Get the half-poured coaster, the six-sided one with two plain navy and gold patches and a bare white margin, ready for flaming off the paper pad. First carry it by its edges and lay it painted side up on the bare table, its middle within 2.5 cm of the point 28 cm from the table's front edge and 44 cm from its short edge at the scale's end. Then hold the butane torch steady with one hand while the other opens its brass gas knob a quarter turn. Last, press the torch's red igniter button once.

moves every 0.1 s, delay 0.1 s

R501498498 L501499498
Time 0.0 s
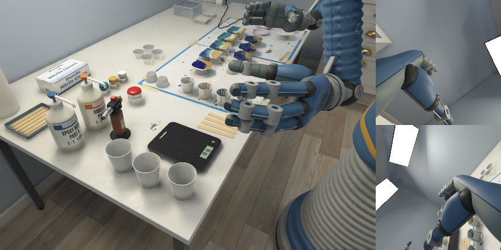C540 R580582518454485413412494547154t526483696i537667699m507668700r478668694e712527587 L526569371402489515513519597154t526517696i537333699m507332700r478331694e583490421

Ri499500500m500497500
Ri496500500m500469498r500484502
Ri493500499m501431477r500434490
Ri492500499m503416440r502407454
Ri494501499m503440434r504423417
Rm503476454r504466428
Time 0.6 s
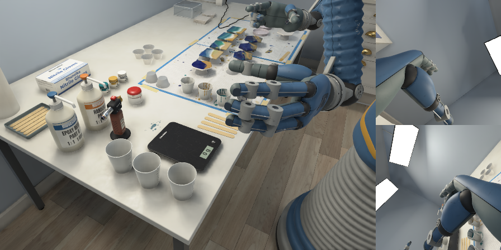C540 R581582518454485413412494547122t526483696i530667698m508594672r478598679e713527587 L526569371402489515513519597154t526517696i537333699m507332700r478331694e583490421

Ri499500500
Rm500498490r500500490
Rt500501500i500499500m500499493
R497501501501501499500t500509502i499491503m500500495
R494505505503502497500t500514502i499488502
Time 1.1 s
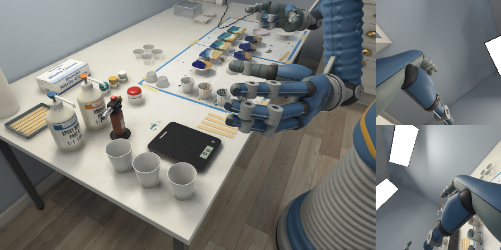C540 R581582518454485413412494547110t527482696i527667698m511570621r482564607e713527587 L526569371402489515513519597154t526517696i537333699m507332700r478331694e583490421

R487510510506505493500t500514501i500489501
R481516515509507490500i500495500
R476520520512509487500t500498501
R473524522514510485500t500499500i500492502m500500498r500501497
R471525524515511484500t500494498i500498500m500500501r500500499
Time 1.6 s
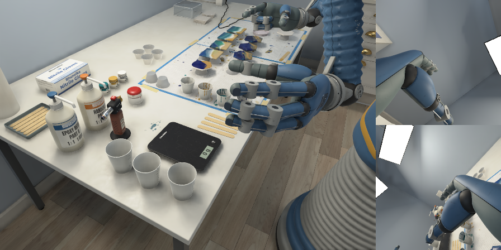C540 R575588523448496415415498553088t527498700i526654700m511570620r481564607e712524587 L526569371402489515513519597154t526517696i537333699m507332700r478331694e583490421

R470526524515511484500t500500499m500500501
R469526524515512484500m500500501
R469526524515512484500t500502500r500500501
R468526523515512484500t500501500i500499500
R468527523515512483500t500510502i500488502m500500497r500501498
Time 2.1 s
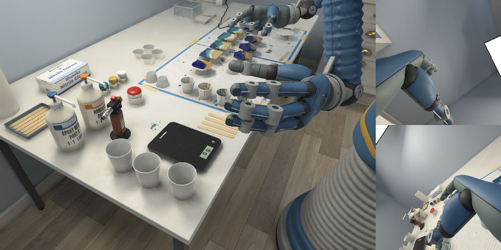C540 R560602535438527427425504566090t527495698i526652700m511570620r481564606e702513583 L526569371402489515513519597154t526517696i537333699m507332700r478331694e583490421

R467527523516512483500t500502499i500501500m500500499r500501500
R467527524516512483500t500503500i500496500m500500499r500500499
R467526524516512484500t500508501i501491501m500500496r500500496
R467525524516512484500t500498499i500504499m500500501r500499501e416461436
R470523521515511485500t500496499i500508499e421469435
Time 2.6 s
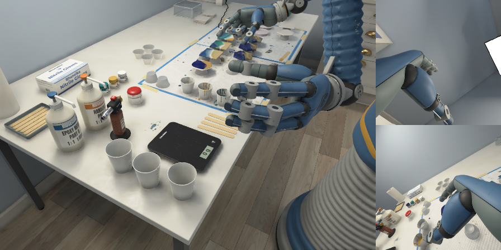C540 R547615545437554444436506577075t527504700i527641701m511570616r481565603e675496566 L526569371402490515513519597154t526517696i537333699m507332700r478331694e583490421

R474518517513510487500r500500503
R479515513511508490500e438484440
R482513511510507491500m500500501e438488434
R484512510509507492500e435491424
R483511510509507492500e433496414
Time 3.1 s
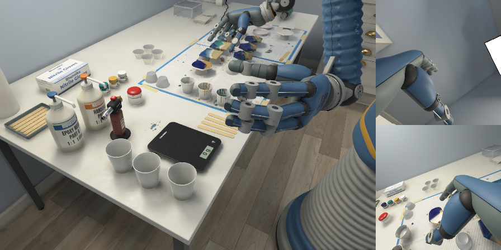C540 R538624553441569458445504583087t526498698i527651700m511570619r481565606e657489549 L526569371402490515513519597154t526517696i537333699m507332700r478331694e583490421

R482511510509507492500e434504410
R482511510509507492500e439513411
R483510510509506493500e448519420
R486508508508506494500e458522432
R491505505e471519452
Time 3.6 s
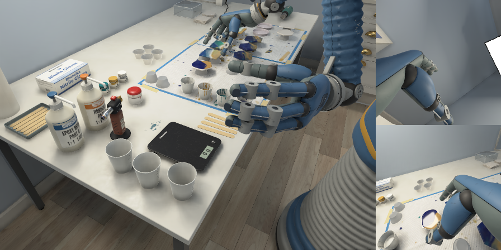C540 R531630558446579469452502587087t527498698i527651700m511570620r481565606e635489519 L526569370402490515513519597154t526517696i537333699m507332700r478331694e583490421

R495501502504503498500
hold
hold
hold
hold
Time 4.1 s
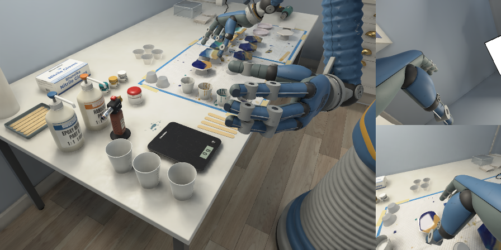C540 R529632559448582475455499589087t527498698i527651700m511570620r481565606e629492507 L526569370402489515513519597154t526517696i537333699m507332700r478331694e583490421

hold
hold
R502497500
R503497500
hold
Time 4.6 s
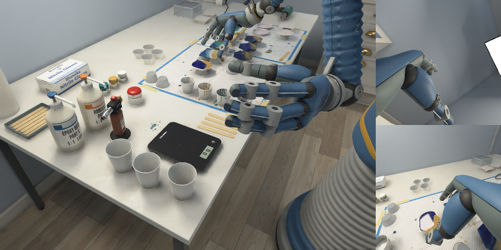C540 R529632560448582475455499589087t527498698i527651700m511570620r481565606e629492506 L526569370402489515513519597154t526517696i537333699m507332700r478331694e583490421

hold
hold
R494506497500499500500t500504500i500496500
R487514493500497500500i500495500
R478526489500495500500t500504500i500495500
R473533488500495500500t500504500i500496500
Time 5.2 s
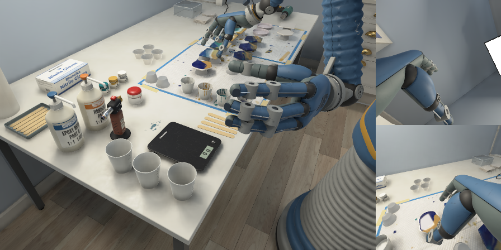C540 R528633559449582474454499589082t527501698i527648700m511570620r481565606e628493507 L526569370402489515513519597154t526517696i537333699m507332700r478331694e583490421

R475533489500496500500i500497500m500500499e486543510
R482530491500497501500t500511501i500488501m500500496r500500497
R490525494t500502500i500497500m500500499r501500500
R496521496t500499500i500502500m500500501r500500501
R499514498
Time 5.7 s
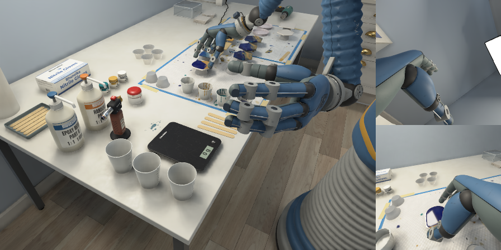C540 R518647555451582470448500586070t527509699i527639700m511570618r482565605e623508510 L526569370402489515513519597154t526517696i537333699m507332700r478331694e583490421

hold
hold
hold
hold
Rt500502500i500497500
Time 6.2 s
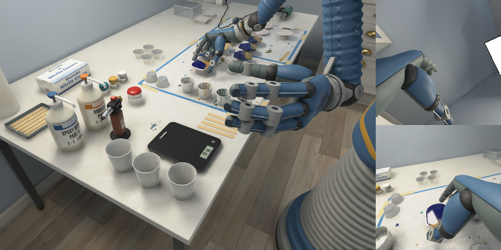C540 R518650554450582471448499586074t527506698i527643700m511570619r481565607e622511509 L526569370402489515513519597154t526517696i537333699m507332700r478331694e583490421

R501499499t500503500i500496500
hold
Rt500503500i500496500
Rt500503500i500496500
Ri500496500
Rt500503500i500496500
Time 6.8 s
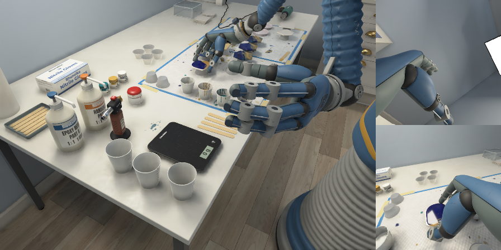C540 R518650554450582471449499586066t527511698i527636700m511570619r481565607e622511509 L526569370402489515513519597154t526517696i537333699m507332700r478331694e583490421

Ri500496500
Rt500503500i500496500
Rt500503500i500496500
Rt500499500i500500499
Rt500503500i500496500m500500499r500500498
Rt500508500i501492500m500499495r500500495
Rt500512500i501489500
Rm500500495r500500495
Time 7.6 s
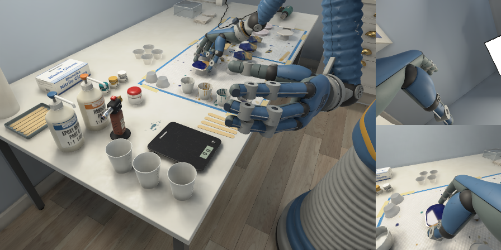C540 R518650554450582471449499586062t527513698i527632700m511570617r481565604e622511509 L526569370402489515513519597154t526517696i537333699m507332700r478331694e583490421

Rt500513499i500488499m500500495r500500495
Rt500512499m500500495r500501495
Ri501488499m500500495r500501496
Rm500500495r500501496
Rm500500495r500501496
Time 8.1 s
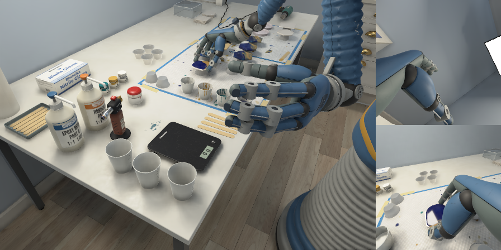C540 R518650554450582471449499586060t526514698i526631700m511570609r481566596e622511509 L526569370402489515513519597154t526517696i537333699m507332700r478331694e583490421

Rm500500495r500501496
R501493499
R500483497m500502498r500502498
R499469492e505482498
R497456487500499500500e509471496
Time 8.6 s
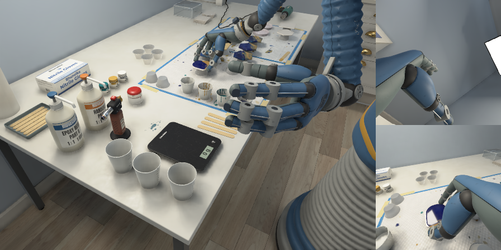C540 R518649554450582471449499586061t526514698i526631699m511570602r481567591e622510508 L526569370402489515513519597154t526517696i537333699m507332700r478331694e583490421

R495454476500496499500e510468494
R491462463500493499500e508475495
R487476449500489499500e505486497
R483488438500486500500e501497499
R481496432500484500500e498504500
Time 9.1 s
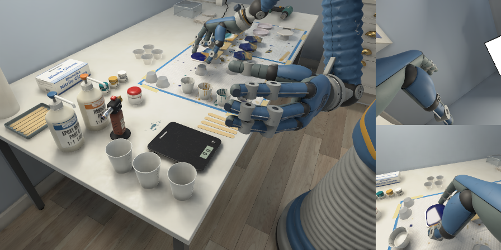C540 R515634543452582469444499583061t526514698i526631699m511572602r481569590e625497503 L526569370402489515513519597154t526517696i537333699m507332700r478331694e583490421

R480499429499483500500e497508502
R480500428499483500500e496511504
R481500428499483501500e496513505
R481500429499483501500e495515507
R481500429499483501500e495518509
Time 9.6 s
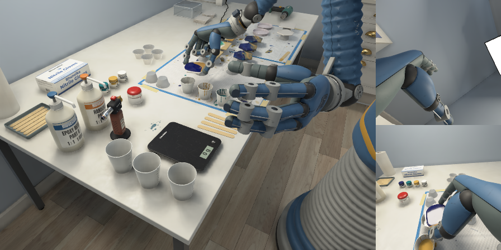C540 R507634515461583460427499568061t526514698i526631699m511572602r481569590e624497499 L526569370402489515513519597154t526517696i537333699m507332700r478331694e583490421

R480500429499484501500e494521512
R480499429499484501500e494524515
R481502431499484501500e493529516
R483507435499485501500e492535517
R485519444499488501500
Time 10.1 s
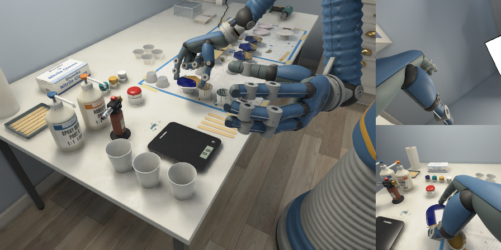C540 R500636485471583452413499550061t526514698i526631699m511572602r481569590e622502500 L526569370402489515513519597154t526517696i537333699m507332700r478331694e583490421

R489533455498492501500t502512500m500501499
R492543466
R496546477499498502500
R498539484500500502500
R500528491502501501500
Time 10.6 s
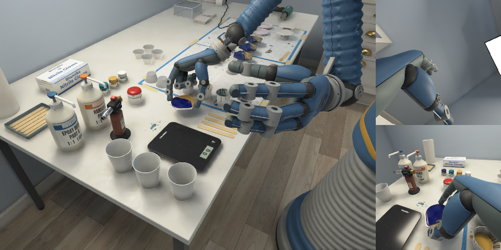C540 R495650466478582448408500539062t527514698i527631699m511573601r481569590e617521498 L526569370402490515513519597154t526517696i537333699m507332700r478331694e583490421

R500517495503501500500
R501511498505501499500
R501508499505501499500
R502507499505501499500
R501504499505501499500
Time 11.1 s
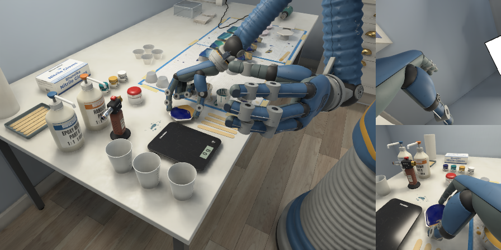C540 R494658465479584451408499539062t527514698i527631699m511573601r481569590e615524491 L526569370402490515513519597154t526517696i537333699m507332700r478331694e583490421

hold
R501500499
R502500500501500500500
hold
hold
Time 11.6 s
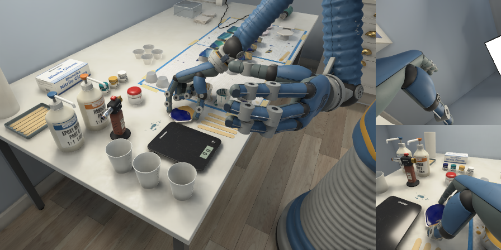C540 R494659464480587454408499539062t528514698i527631699m511573601r481569590e615524488 L526569370402489515513519597154t526517696i537333699m507332700r478331694e583490421

Rt499512500i501489500
Rt499509500i501492500 Lt500496501i500504501m500504500r500504500
Rt499503500i500497500 Lt500489502i500512501m500512500r500512500
Rt500499500i500501500 L501499501i500513501m500512500r500512500
Rt500497500i500502500 L496504506500500499500t500487500i500511500m500512500r500512500
R502498499t500496500i500503500 L489510512501501497500t500490500i500511500m500512500r500512500
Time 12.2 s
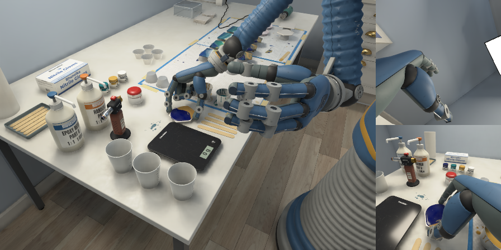C540 R494659465480587454408500539063t528513698i526632700m511573601r481569590e615524488 L526569370402489515513519597138t527508698i537345700m507343700r478342694e583490421

R502490499t500495500i500504500 L479518521501501495500t500490500i500511500m500512500r500512500
R502478500t498493500i500507500m500498508r500497507 L471525528502502493500t500489500i500511500m500512500r500512500
R502462501500500501500t498496500i500506500m500497512r500496510e506478514 L465532535502502492500t500489500i500511500m500512500r500512500
R505450501499500501500t498500500m500497512r500496510 L462535538502503491500t500490500i500511500m500512500r500512500
R509444505495501502500t499502500m500500509r500499508 L460537541502503490500t500491500i500511500m500511500r500511500
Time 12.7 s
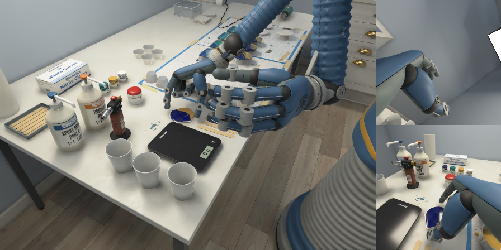C540 R494652465478587455408498540073t527506698i526640700m511570611r482565599e616516486 L515579380401496516516516598099t527489698i537364700m507364700r478363694e582492421

R515443509491501504500m500501506r500500506 L459538541502504489500t500491500i500504500m500505500r500505500e477507480
R522446515486502506500m500501504 L458538541502504488500t500502500m500501500r500503500e474508476
R527451518482503508500 L458538540502504488500t500495500i500505500m500503500
R530454520479504509500m500500501r500500501e522481570 L458537540502504489500t500498500i500502500m500502500
R532455521478504509500m500500501e525487576 L458538541502505489500t500496500r500501500
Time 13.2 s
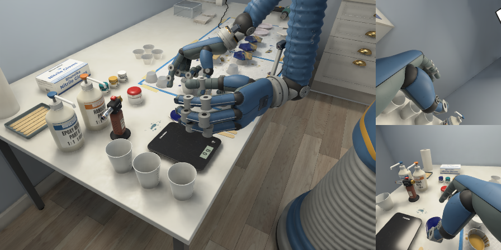C540 R498632471470579447411496545071t526508698i526641700m511570619r481564606e621501492 L499594394402507519520511597085t527482698i537372700m507371700r478371694e576495416

R532455522478504509500 L458538541502504489500t500495499i500502499m500502499
R531454522478503510500 L458538540502504488500t500498500i500499500m499500500
R530455521478503510500 L458538540502504488500i500499500m500499500
R529455521478503510500 L458538539502504489500m500499500
R527457521479503510500e530509567 L459541538502504490500
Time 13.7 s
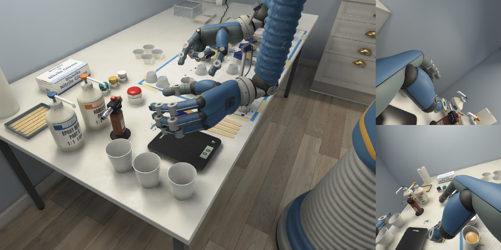C540 R509614480455558432415496553071t526508698i526641700m511570620r481564606e631492515 L481611411405520523524505597078t527477698i537373700m507373699r478372694e570502414

R525461519480502509500e528512561 L461543534502504491500
R521469515484501508500e523514550 L465545528
R516476511487500506500 L471544522
R510485505 L478538515
R505491502 L485529510
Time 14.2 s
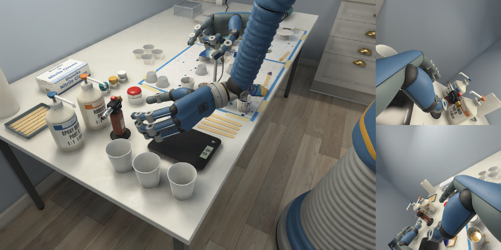C540 R518598487445534424419499558071t526508698i526641700m511570620r481564606e643492535 L464631425408528526528500596078t527477698i537373700m507373699r478372694e564521414

L492517505
hold
hold
hold
L501498500
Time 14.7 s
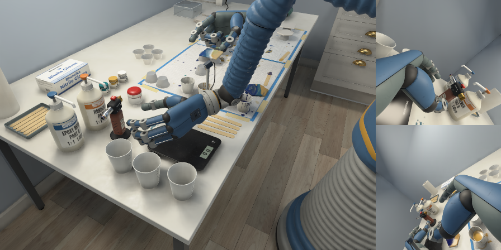C540 R518596487445531422418500557071t526508698i526641700m511570620r481564606e644493537 L461638427408528527528500596078t527477698i537373700m507373699r478372694e563526414

hold
hold
hold
L502497499
hold
hold
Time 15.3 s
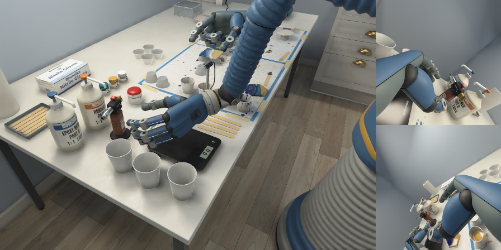C540 R518596487446531422418500557071t526508698i526641700m511570620r481564606e644493537 L461637427408529528529500596078t527477698i537373700m507373699r478372694e563525414

hold
hold
Rt500507500i500491500 L494501503t500495500i500508500m500508501r500508500
Rt500511500i500488500 L486506505i500510500m500510501r500510500
Rt500511500i500488500 L475511509t500495500i500505500m500505500r500505500
Rt500509500i500495500 L467515511t500496500i500503500m500503500r500504500
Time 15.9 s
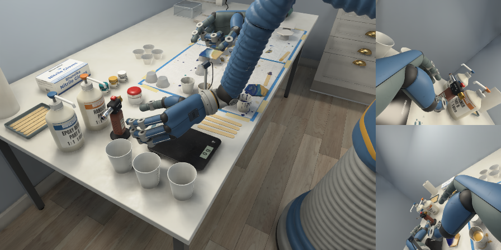C540 R519596487445531422418500557056t527518698i526629700m511570620r481564606e644493537 L457639429408529527529500596065t527473698i537382700m507381700r478380694e562528413

Rt500502500i500497500 L465515511t500496500i500502500r500502500
Rt500502500 L468512510500501499500t499496500m500502500
Rt500499500i500498500 L472508508t500495499i500503499m500502499
Rt500504500i501494500m500500497r500500498 L476505507t500498500i501500500m500501500
Rt500501500i500498500m499500500r500501500 L478503507i500499500
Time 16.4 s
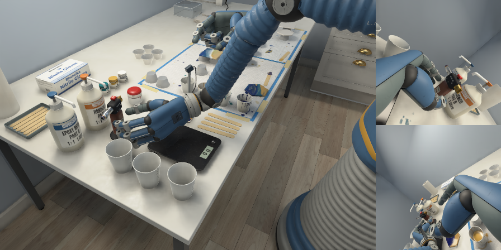C540 R518596487445531422418500557051t527521698i526626700m511570620r481564606e644493537 L444645432408529527528500596057t527467698i537385699m507383699r478382694e560538412

Rt500501500i500502500m500500501r500500501 L482502506
Rr500500501 L488499504
L495499501500500500500
L499497500
hold
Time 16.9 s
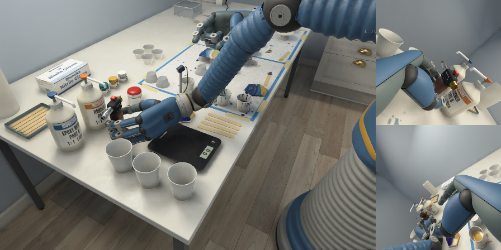C540 R518596487446531422418500557050t527523698i527627700m511570620r481565607e644493537 L438646434409530527529500596058t527467698i537383700m507383700r478382694e559544411

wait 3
Rt500506500i500496500 Lt500495500i500504500m500505500r500504500
Rt499514500i500488500 Lt500494500m500506500r500505500
Ri500488500 Li500504500m500506499r500505500
Rt500501500i500499500 Lt500495500i500504500m500506500r500505500
Rt501507499i501493499m500500498r500500498 Lt500495500i500504500m500505500r500505500
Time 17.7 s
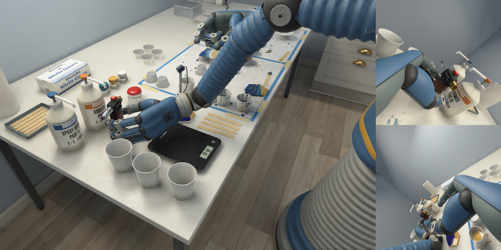C540 R518596487446531422418500557033t526534698i527617700m511570620r481565607e644493537 L438646434409530528529500596048t527462698i537387699m507389700r478387694e559544411

Rt500503500i500496500m499500500r501500500 Lt500495500i500504500m500499500r500505500
Rt500509498i500491499m500500499r500500499 Lt499495499i500504500r500505500
Rt501519496i502482497m500500495r500501496 Lt499495499i500504500r500501500
Rt500502500i500498500m500500501r500500501 Lt499500500i500499500
Rt499493501i499505501 Lt501490498i500505499m500504499r500502499
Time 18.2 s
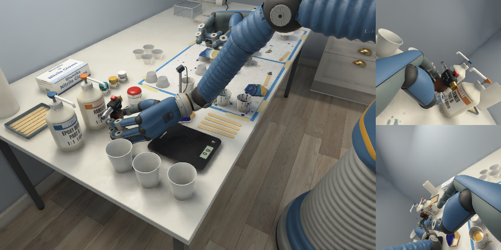C540 R518596487446531422418500557011t527549696i529602698m511570616r482565603e644493537 L438646434409530527529500596039t526456698i537392700m507389700r478392694e559544411

Lt502479494i500511497m500507498r500504499
Lt503470491i500517495m500509497r500505499
Lt503472491
Li500517496m500508498r500505499
hold
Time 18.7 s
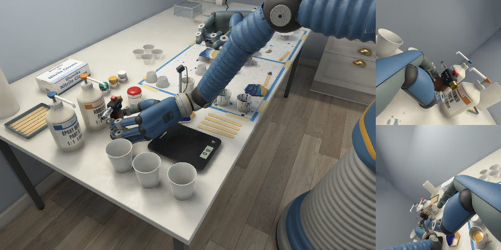C540 R518596487446531422418500557026t526538697i527611700m511570620r482565607e644493537 L438646434409530527529500596034t527453697i537393699m507392699r478393694e559544411

Lr500505499
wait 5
L502498501
hold
hold
Rt501508501i501493501 L505488500
Rt501512501i501489501 L511479500e502485504
Rt500512500i501487500 L524469500t501473492r501506498e506469508
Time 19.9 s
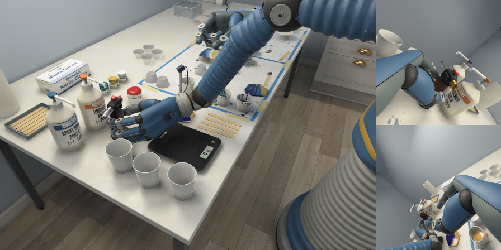C540 R518597487446531422418500557021t526542698i528608700m511570619r482565607e644493537 L439645435409530528529500596034t528453697i537393700m507393699r478394694e560544411

Rt500510500 L538464501e509460510
Rt500504500i501494500 L551461504500501500500
R502498500500501501500t500503500 L557459508500504500500
R501496499499502502500t500502499i500496499r500500499 L557457514500508501500
R501494498497503504500t500502500i500500499r499500500 L555457521500513501500
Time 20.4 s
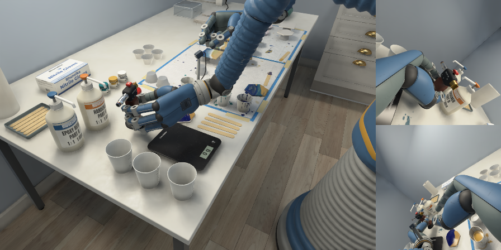C540 R518596487445530422418500558002t527554698i529595700m510570620r482565606e644493537 L458630437410530532534499594034t528453697i537393700m507393699r478394693e565519415

R500492496495505506500 L553457526499516501500
R499490494492506509500 L551455529499518501500
R499488493491508511500 L551455531499519501500
R498486492489508512500 L550455531500519500500
R498485492490508512500r501500500 L548458531500519500500
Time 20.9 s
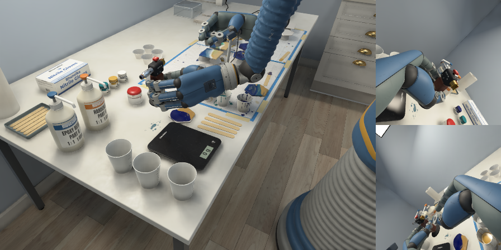C540 R517592486437518425423497564002t527555698i530595700m510570620r481565606e642497538 L477615448419530551553500585034t528453697i537393700m507393699r478394693e573502417

R498487493490507511500 L544461528500517501500
R499489494492506509500 L536468523500514501500e510474492
R499492496494505507500 L527476517500511501500e499484486
R500495497 L516484511e492493485
L507491505501504501500e492500490
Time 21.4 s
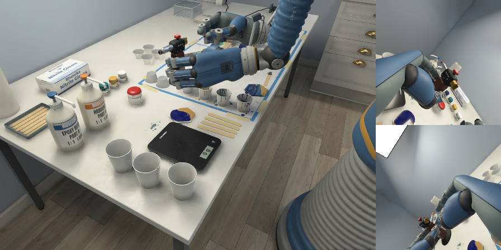C540 R516587484429502430430495571002t527555698i530595700m510570620r482565606e638506538 L493602459431531565569501572034t528453697i537393700m507393699r478394693e581486415

R501498498499500501500
L502497500
hold
Lt500473492i499518495r500504499
hold
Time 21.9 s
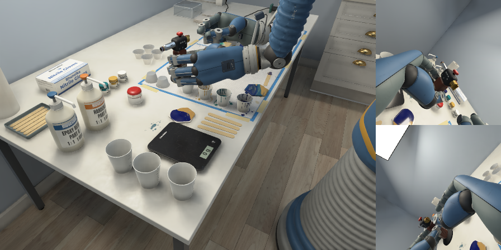C540 R516587483429500430430495571002t527555698i530595700m510570620r482565606e638507538 L494601460433530568571500570034t527453697i537393700m507393699r478394693e579485412

hold
L500498499
R501498499
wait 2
R494497493
R487497486
R478496477501499499500
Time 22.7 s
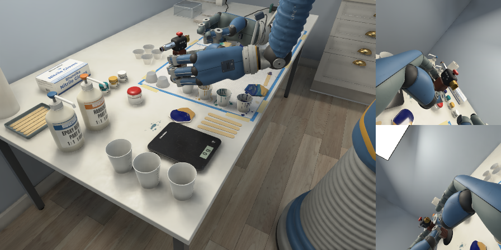C540 R515587483429500430430495571002t527555698i530595700m510570620r482565606e638507538 L493601460433530568571500570034t527453697i536393700m507393699r478394693e579485412

R474496472
R475495474
R480496478
R484497483
R488498486 Lt499473492
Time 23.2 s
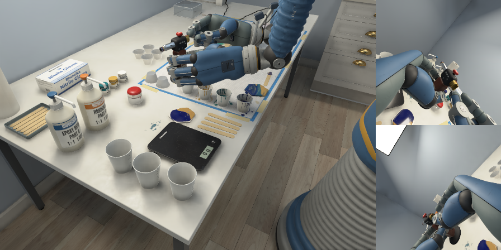C540 R505586473430501429429495570002t527555698i530595700m510570620r482565606e631509529 L493601460433530568571500571034t527453697i536393700m507393699r478394693e579485412

R492498491
hold
hold
hold
R502498500
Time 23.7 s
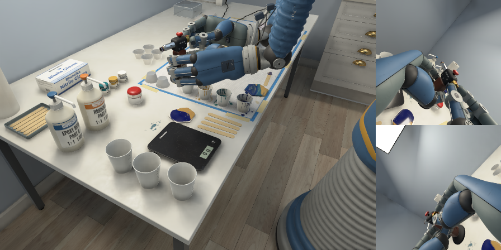C540 R502586470429501429429495571002t527555698i530595700m510570620r482565606e630509527 L493601460433530568571500571034t527453697i536393700m507393699r478394693e579485412

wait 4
R501498501
Rt499500499
hold
hold
R502498500
hold
Rt501503501i500497501
hold
Rt500504500i500496500
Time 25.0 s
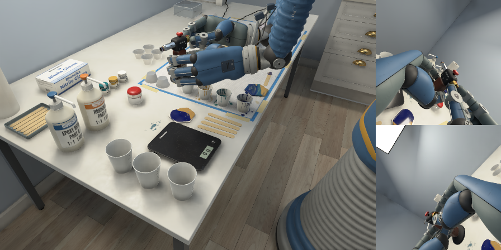C540 R502586470429501429429495571000t526556698i529594701m510570620r482565606e630509527 L493601460433530568571500571034t527453697i536393700m507393699r478394693e579485412

Ri500497499
Rt501505498i501494498m500500497r500500497
Rm500500495r500500495
R501498500502500502500t501505499i501495499m500499495
R501498499507500506500t500504499i500496499m500500495r500501496
R501498499513500512500t500503499i500498499m500500495r500501496
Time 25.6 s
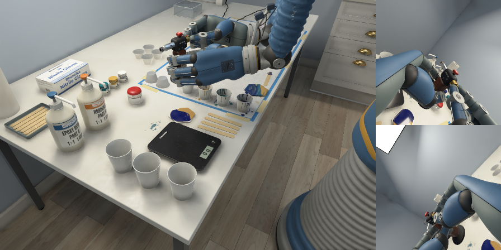C540 R502586470429501429430493571000t527561697i530588699m510569615r482565602e630509527 L493601460433530568571500571034t527453697i536393700m506393699r478394693e579485412

R501498499519500519500 Lt498474492m501508497
R501499499523499524500t500502500i500499500
R501498499526499527500
R501498499527499528500
R501498499527499528500t500503499i500498499m500500501 L502497500
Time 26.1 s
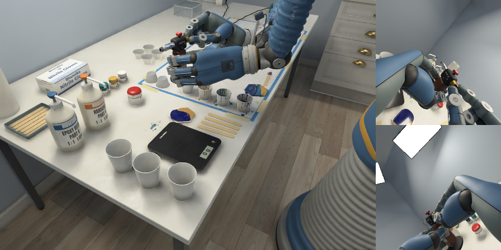C540 R502586471429502429435460564000t527561697i530587699m511570610r482566598e626516523 L493601460433530568571500571034t527453697i536393700m507393699r478394693e579485412

R502498499527499528500
R502498498526500528500
R502498499526500528500i500498500
R502498498526500528500
R501498499527499528500
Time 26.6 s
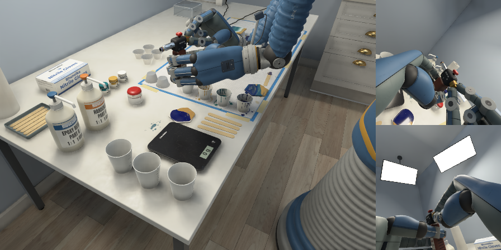C540 R502586471429502429458418539000t527562697i530587699m511570611r482566598e621529517 L493601460433530567571500571034t527453697i536393700m507393699r478394693e579485412

R501498498527499527500
R502498499527500527500
R502498498526500527500e496539488
R502498498524500525500
R502498498520499521500
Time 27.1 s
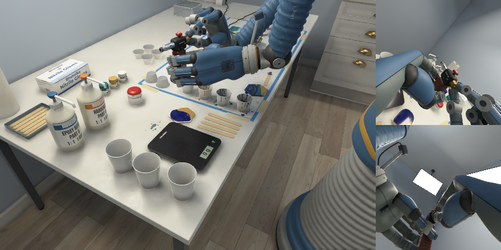C540 R502585471429503429494400503000t527562697i530587699m511570611r482566598e619540513 L493601460433530567571500571034t527453697i536393700m507393699r478394693e579485412

R502498498514500515500
R502498498508500509500
hold
hold
hold
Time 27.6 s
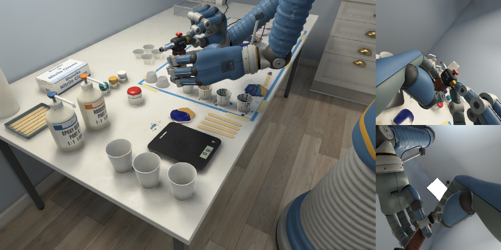C540 R502585470429502429515403483000t527562697i530587699m511570611r482566598e618546511 L493601460433530568571500571034t527453697i536393700m507393699r478394693e579484412

hold
Rt499501500i500499500
R502498500t500501500i500499500
Rt500498500i500501500
R504498501t500497500i500503500
R511498508498500498500t500496500i500505500
R518497516498500496500t500491500i499510500m500500502r500500502
R518494516501501491500t499483501i497518500m500500504r500499505
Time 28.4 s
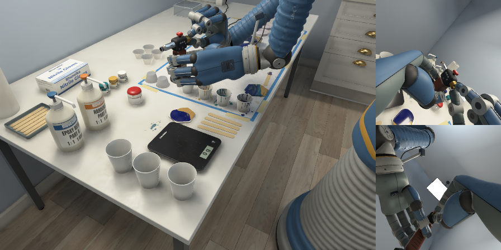C540 R504585472429502430513402484000t527557697i530593699m511570612r482566599e619544512 L493601460433530568571500570034t526453697i536393700m507393699r478394693e579485412

R513489511505501487500t500476501i497521500m500499505r500499506
R505486502510501483500t500473500i498525500m500500504r500499505e502446496
R499485496513500481500t500479500i498521500m500500504r500500503e502444487
R496485493515500480500m500501503e503444481
R494484493515501480500r500500501
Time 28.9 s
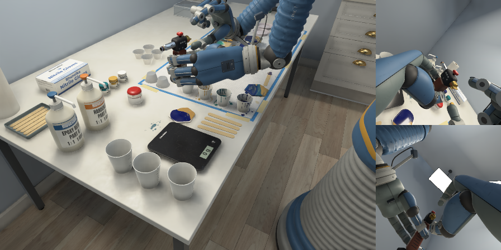C540 R506583474430522432494403475047t527525698i527625700m511569618r482565605e620525512 L493601460433530568571500571034t526453697i536393700m507393699r478394693e579485412

R494484493516501480500e507449480
R494484493516502480500e510451483
R494484492516502480500e511456487
R494485492515502480500e512461488
R493485492515502480500e512466488
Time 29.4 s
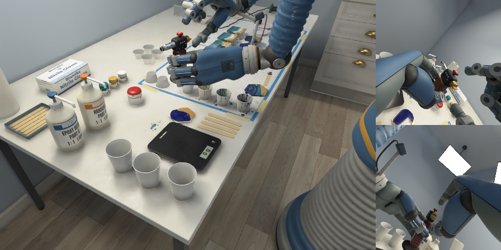C540 R503580471440554441467416456051t527522698i526627700m511570619r482564606e624501504 L493601460433530568571500570034t526453697i536393700m507393699r478394693e579485412

R493486492515502481500e509473487
R494487493513502484500e506481488
R496489495510501488500e503490491
R498492498506501493500e500498496
hold
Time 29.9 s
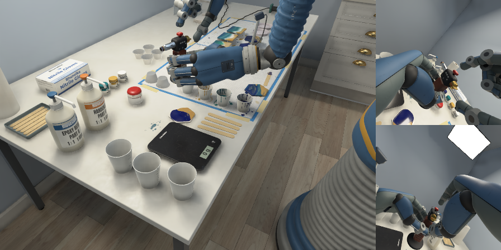C540 R501577469455577454448436443051t527522698i526627700m511570619r482564606e629487498 L493601460433530568571500571034t526453697i536393700m507393699r478394693e579485412

R501497500501501500500
hold
hold
hold
hold
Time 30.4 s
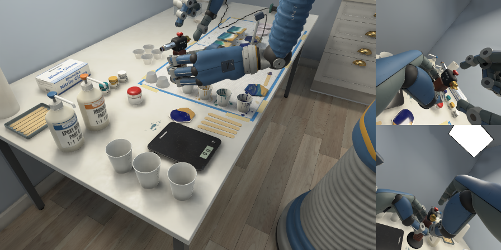C540 R501577469456578456447437443051t527522698i526627700m511570619r482564606e630485497 L493601460433530568571500571034t526453697i536393700m507393699r478394693e579485412

R502505500e495514512
R502512500e495518521
R502517500e495521524
R503516501e495520522
R503515501e494521521
R503513500e494520518
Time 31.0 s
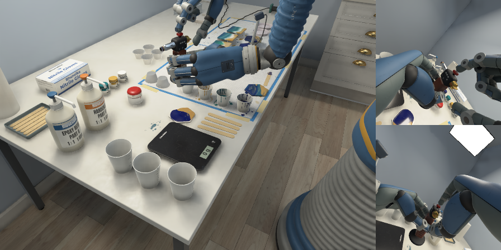C540 R501582469456578456447437443051t527522698i526628700m511570619r482564606e630488502 L493601460433530568571500570034t526453697i536393700m507393699r478394694e579485412

hold
R502507500i501498500
hold
R502502500i501496500
R502496499
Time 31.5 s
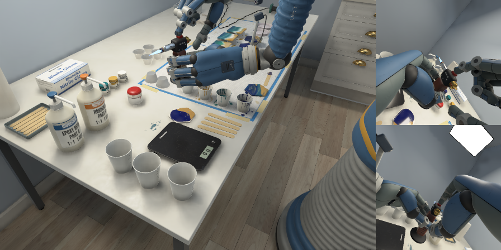C540 R501585469455577455448436443053t526522698i526631699m511570619r482564606e630490507 L493601460433530568571500571034t526453697i536393700m507393699r478394694e579485412

R502489499i501495501
R502482499i501494501
R502476499
R502476499i500496500
R502477500i499500500
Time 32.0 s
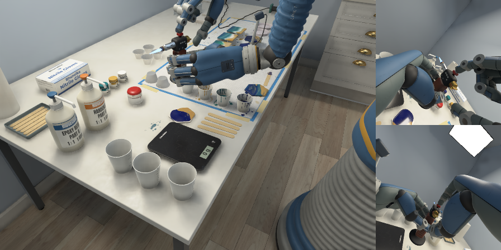C540 R501581469455577455447437443050t526522698i527626700m511570619r482564606e631488506 L493600460433530568571500570034t526453697i536394700m507393699r478394694e579485412

Ri499502499
R502492501i500503499
Ri500502500
hold
hold
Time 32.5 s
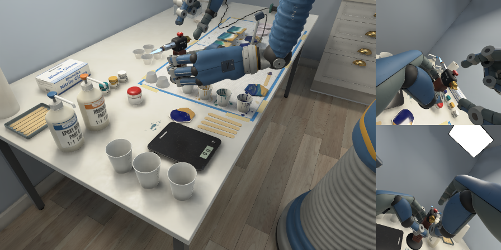C540 R501575469456578456447437443051t526522698i527627699m511570619r482564606e632484505 L493601460433530568571500570034t526453697i536394700m507393699r478394694e579485412

hold
hold
R507498505 L495504496500497500500
R513498511e499505506 L487510490500494500500
R521498519e504500511 L475520483500489500500
R527498525e506498515 L467528477500486500500
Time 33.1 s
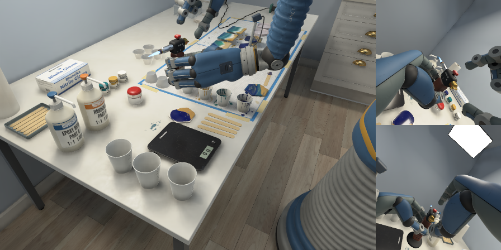C540 R503575471455578456447437443051t526522698i526628700m511570619r482564606e633484506 L491603458430530565568500573034t526453697i536394700m507393699r478394694e578486412

R530498527e508497518 L459534473499483500500
R530498528e508498519 L456537470499482500500t501474492i500518494
R526498524e505501516 L453539469499481500500
R520498518e502504512 L453539468500480500500
R513498510e498507507 L453539469500481500500
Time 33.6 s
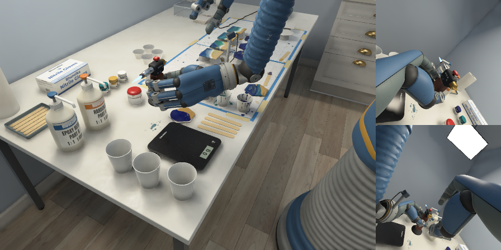C540 R513575481454577456447436443051t526522698i526628700m511570619r482564606e639478512 L472618446417530546549501587034t525454697i536394699m507394699r478394694e570502414

Re495509504 L454537472500483500500
L456532478500487500500
L459527485500491499500
L461524491
L462522495
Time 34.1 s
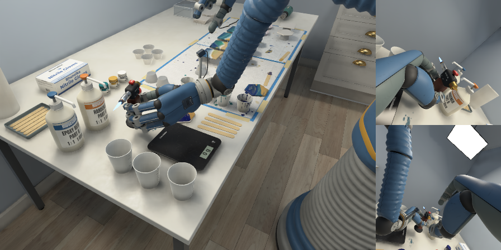C540 R515575483455578456447437443051t526522698i526628700m511570619r482564606e640477513 L451634435409530528529501596034t525454697i536394699m507394699r478394694e561526412

L465520498
L469519499
L478516499
L487514500
L495513501
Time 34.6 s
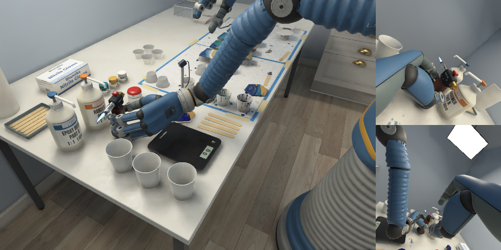C540 R515575483455578456447437443051t526522698i526628700m511570619r482564606e640477513 L439642434409530527529501596034t525454697i536394699m507394699r478394694e559538409

L499512501
L501508501
hold
hold
Lt502473492m500506498
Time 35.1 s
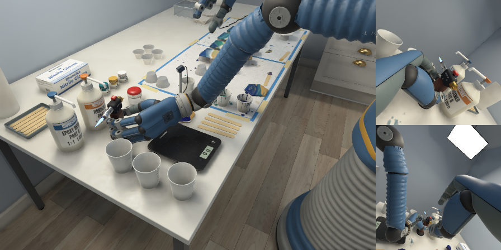C540 R515575483456578456447437443051t526522698i526628700m511570619r482564606e640477513 L438646434409530528529501596034t526454698i536394699m507394699r478394693e558544409

hold
L502500500500500500500
Lt501486497i500509498m500503499r500502500
Lt499500500i500501500m501500500r500500501
L503500500t500501500i500499500m500498500r500498500
Lt500502500i500497500m500497500r500497500
L506498499t500503500i500496500m500496500r500496499
L513495497t500510500i500492500m500492500r500492500
L524491493t500518500i500484501m500484501r500485500
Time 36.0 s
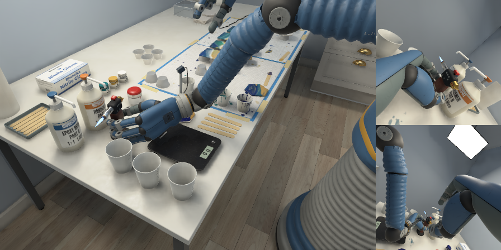C540 R515575483456578456447437443051t526522698i526628700m511570619r482564606e640477513 L438647434409530528529501596041t526457698i536391699m507390699r478391694e558544409

L535488490499500499500t500517500i500485501m500485501r500484500
L544482487499500497500
L548472486498500493500i501497500m500497500
L547467486497499491500
L543464488496499489500e508442495
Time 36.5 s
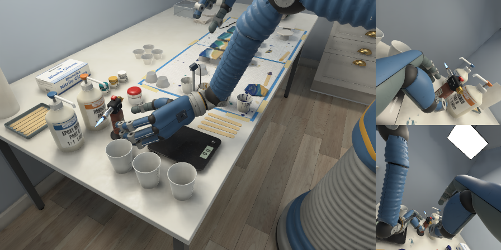C540 R515575483456578455447437443051t526522698i526628700m511570619r482564606e640478513 L454641429410534528530501595077t526476698i537374700m507373700r478373694e560525409

L536469490496499490500
L527475492497499492500
L519483495498499495500
hold
hold
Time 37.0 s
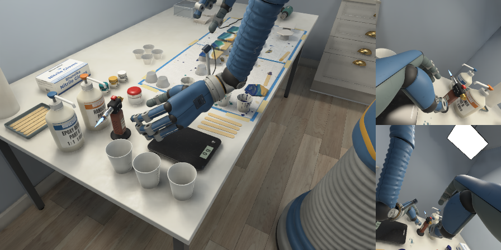C540 R515575483456578455447437443051t526522698i526628700m511570619r482564606e640478513 L466631426415545526530501595077t526477698i537374700m507373700r478373693e562509406

hold
hold
hold
hold
hold
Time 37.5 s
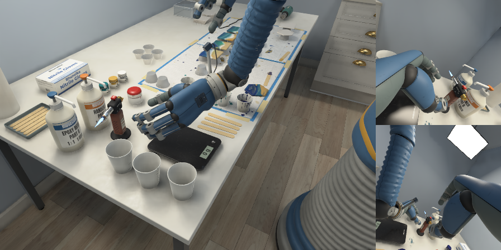C540 R515575483456578456447437443051t526522698i526628700m511570619r482564606e640477513 L467631426415546525529501596077t526477698i537374700m507373700r478373693e563508406

hold
hold
hold
hold
hold
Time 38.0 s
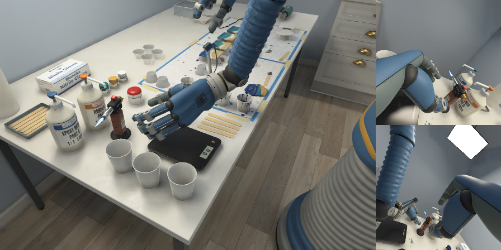C540 R515575483456578456447437443051t526522698i526628700m511570619r482564606e640477513 L467631426415546525529501596077t526477698i537374700m507373700r478373693e563508406

done
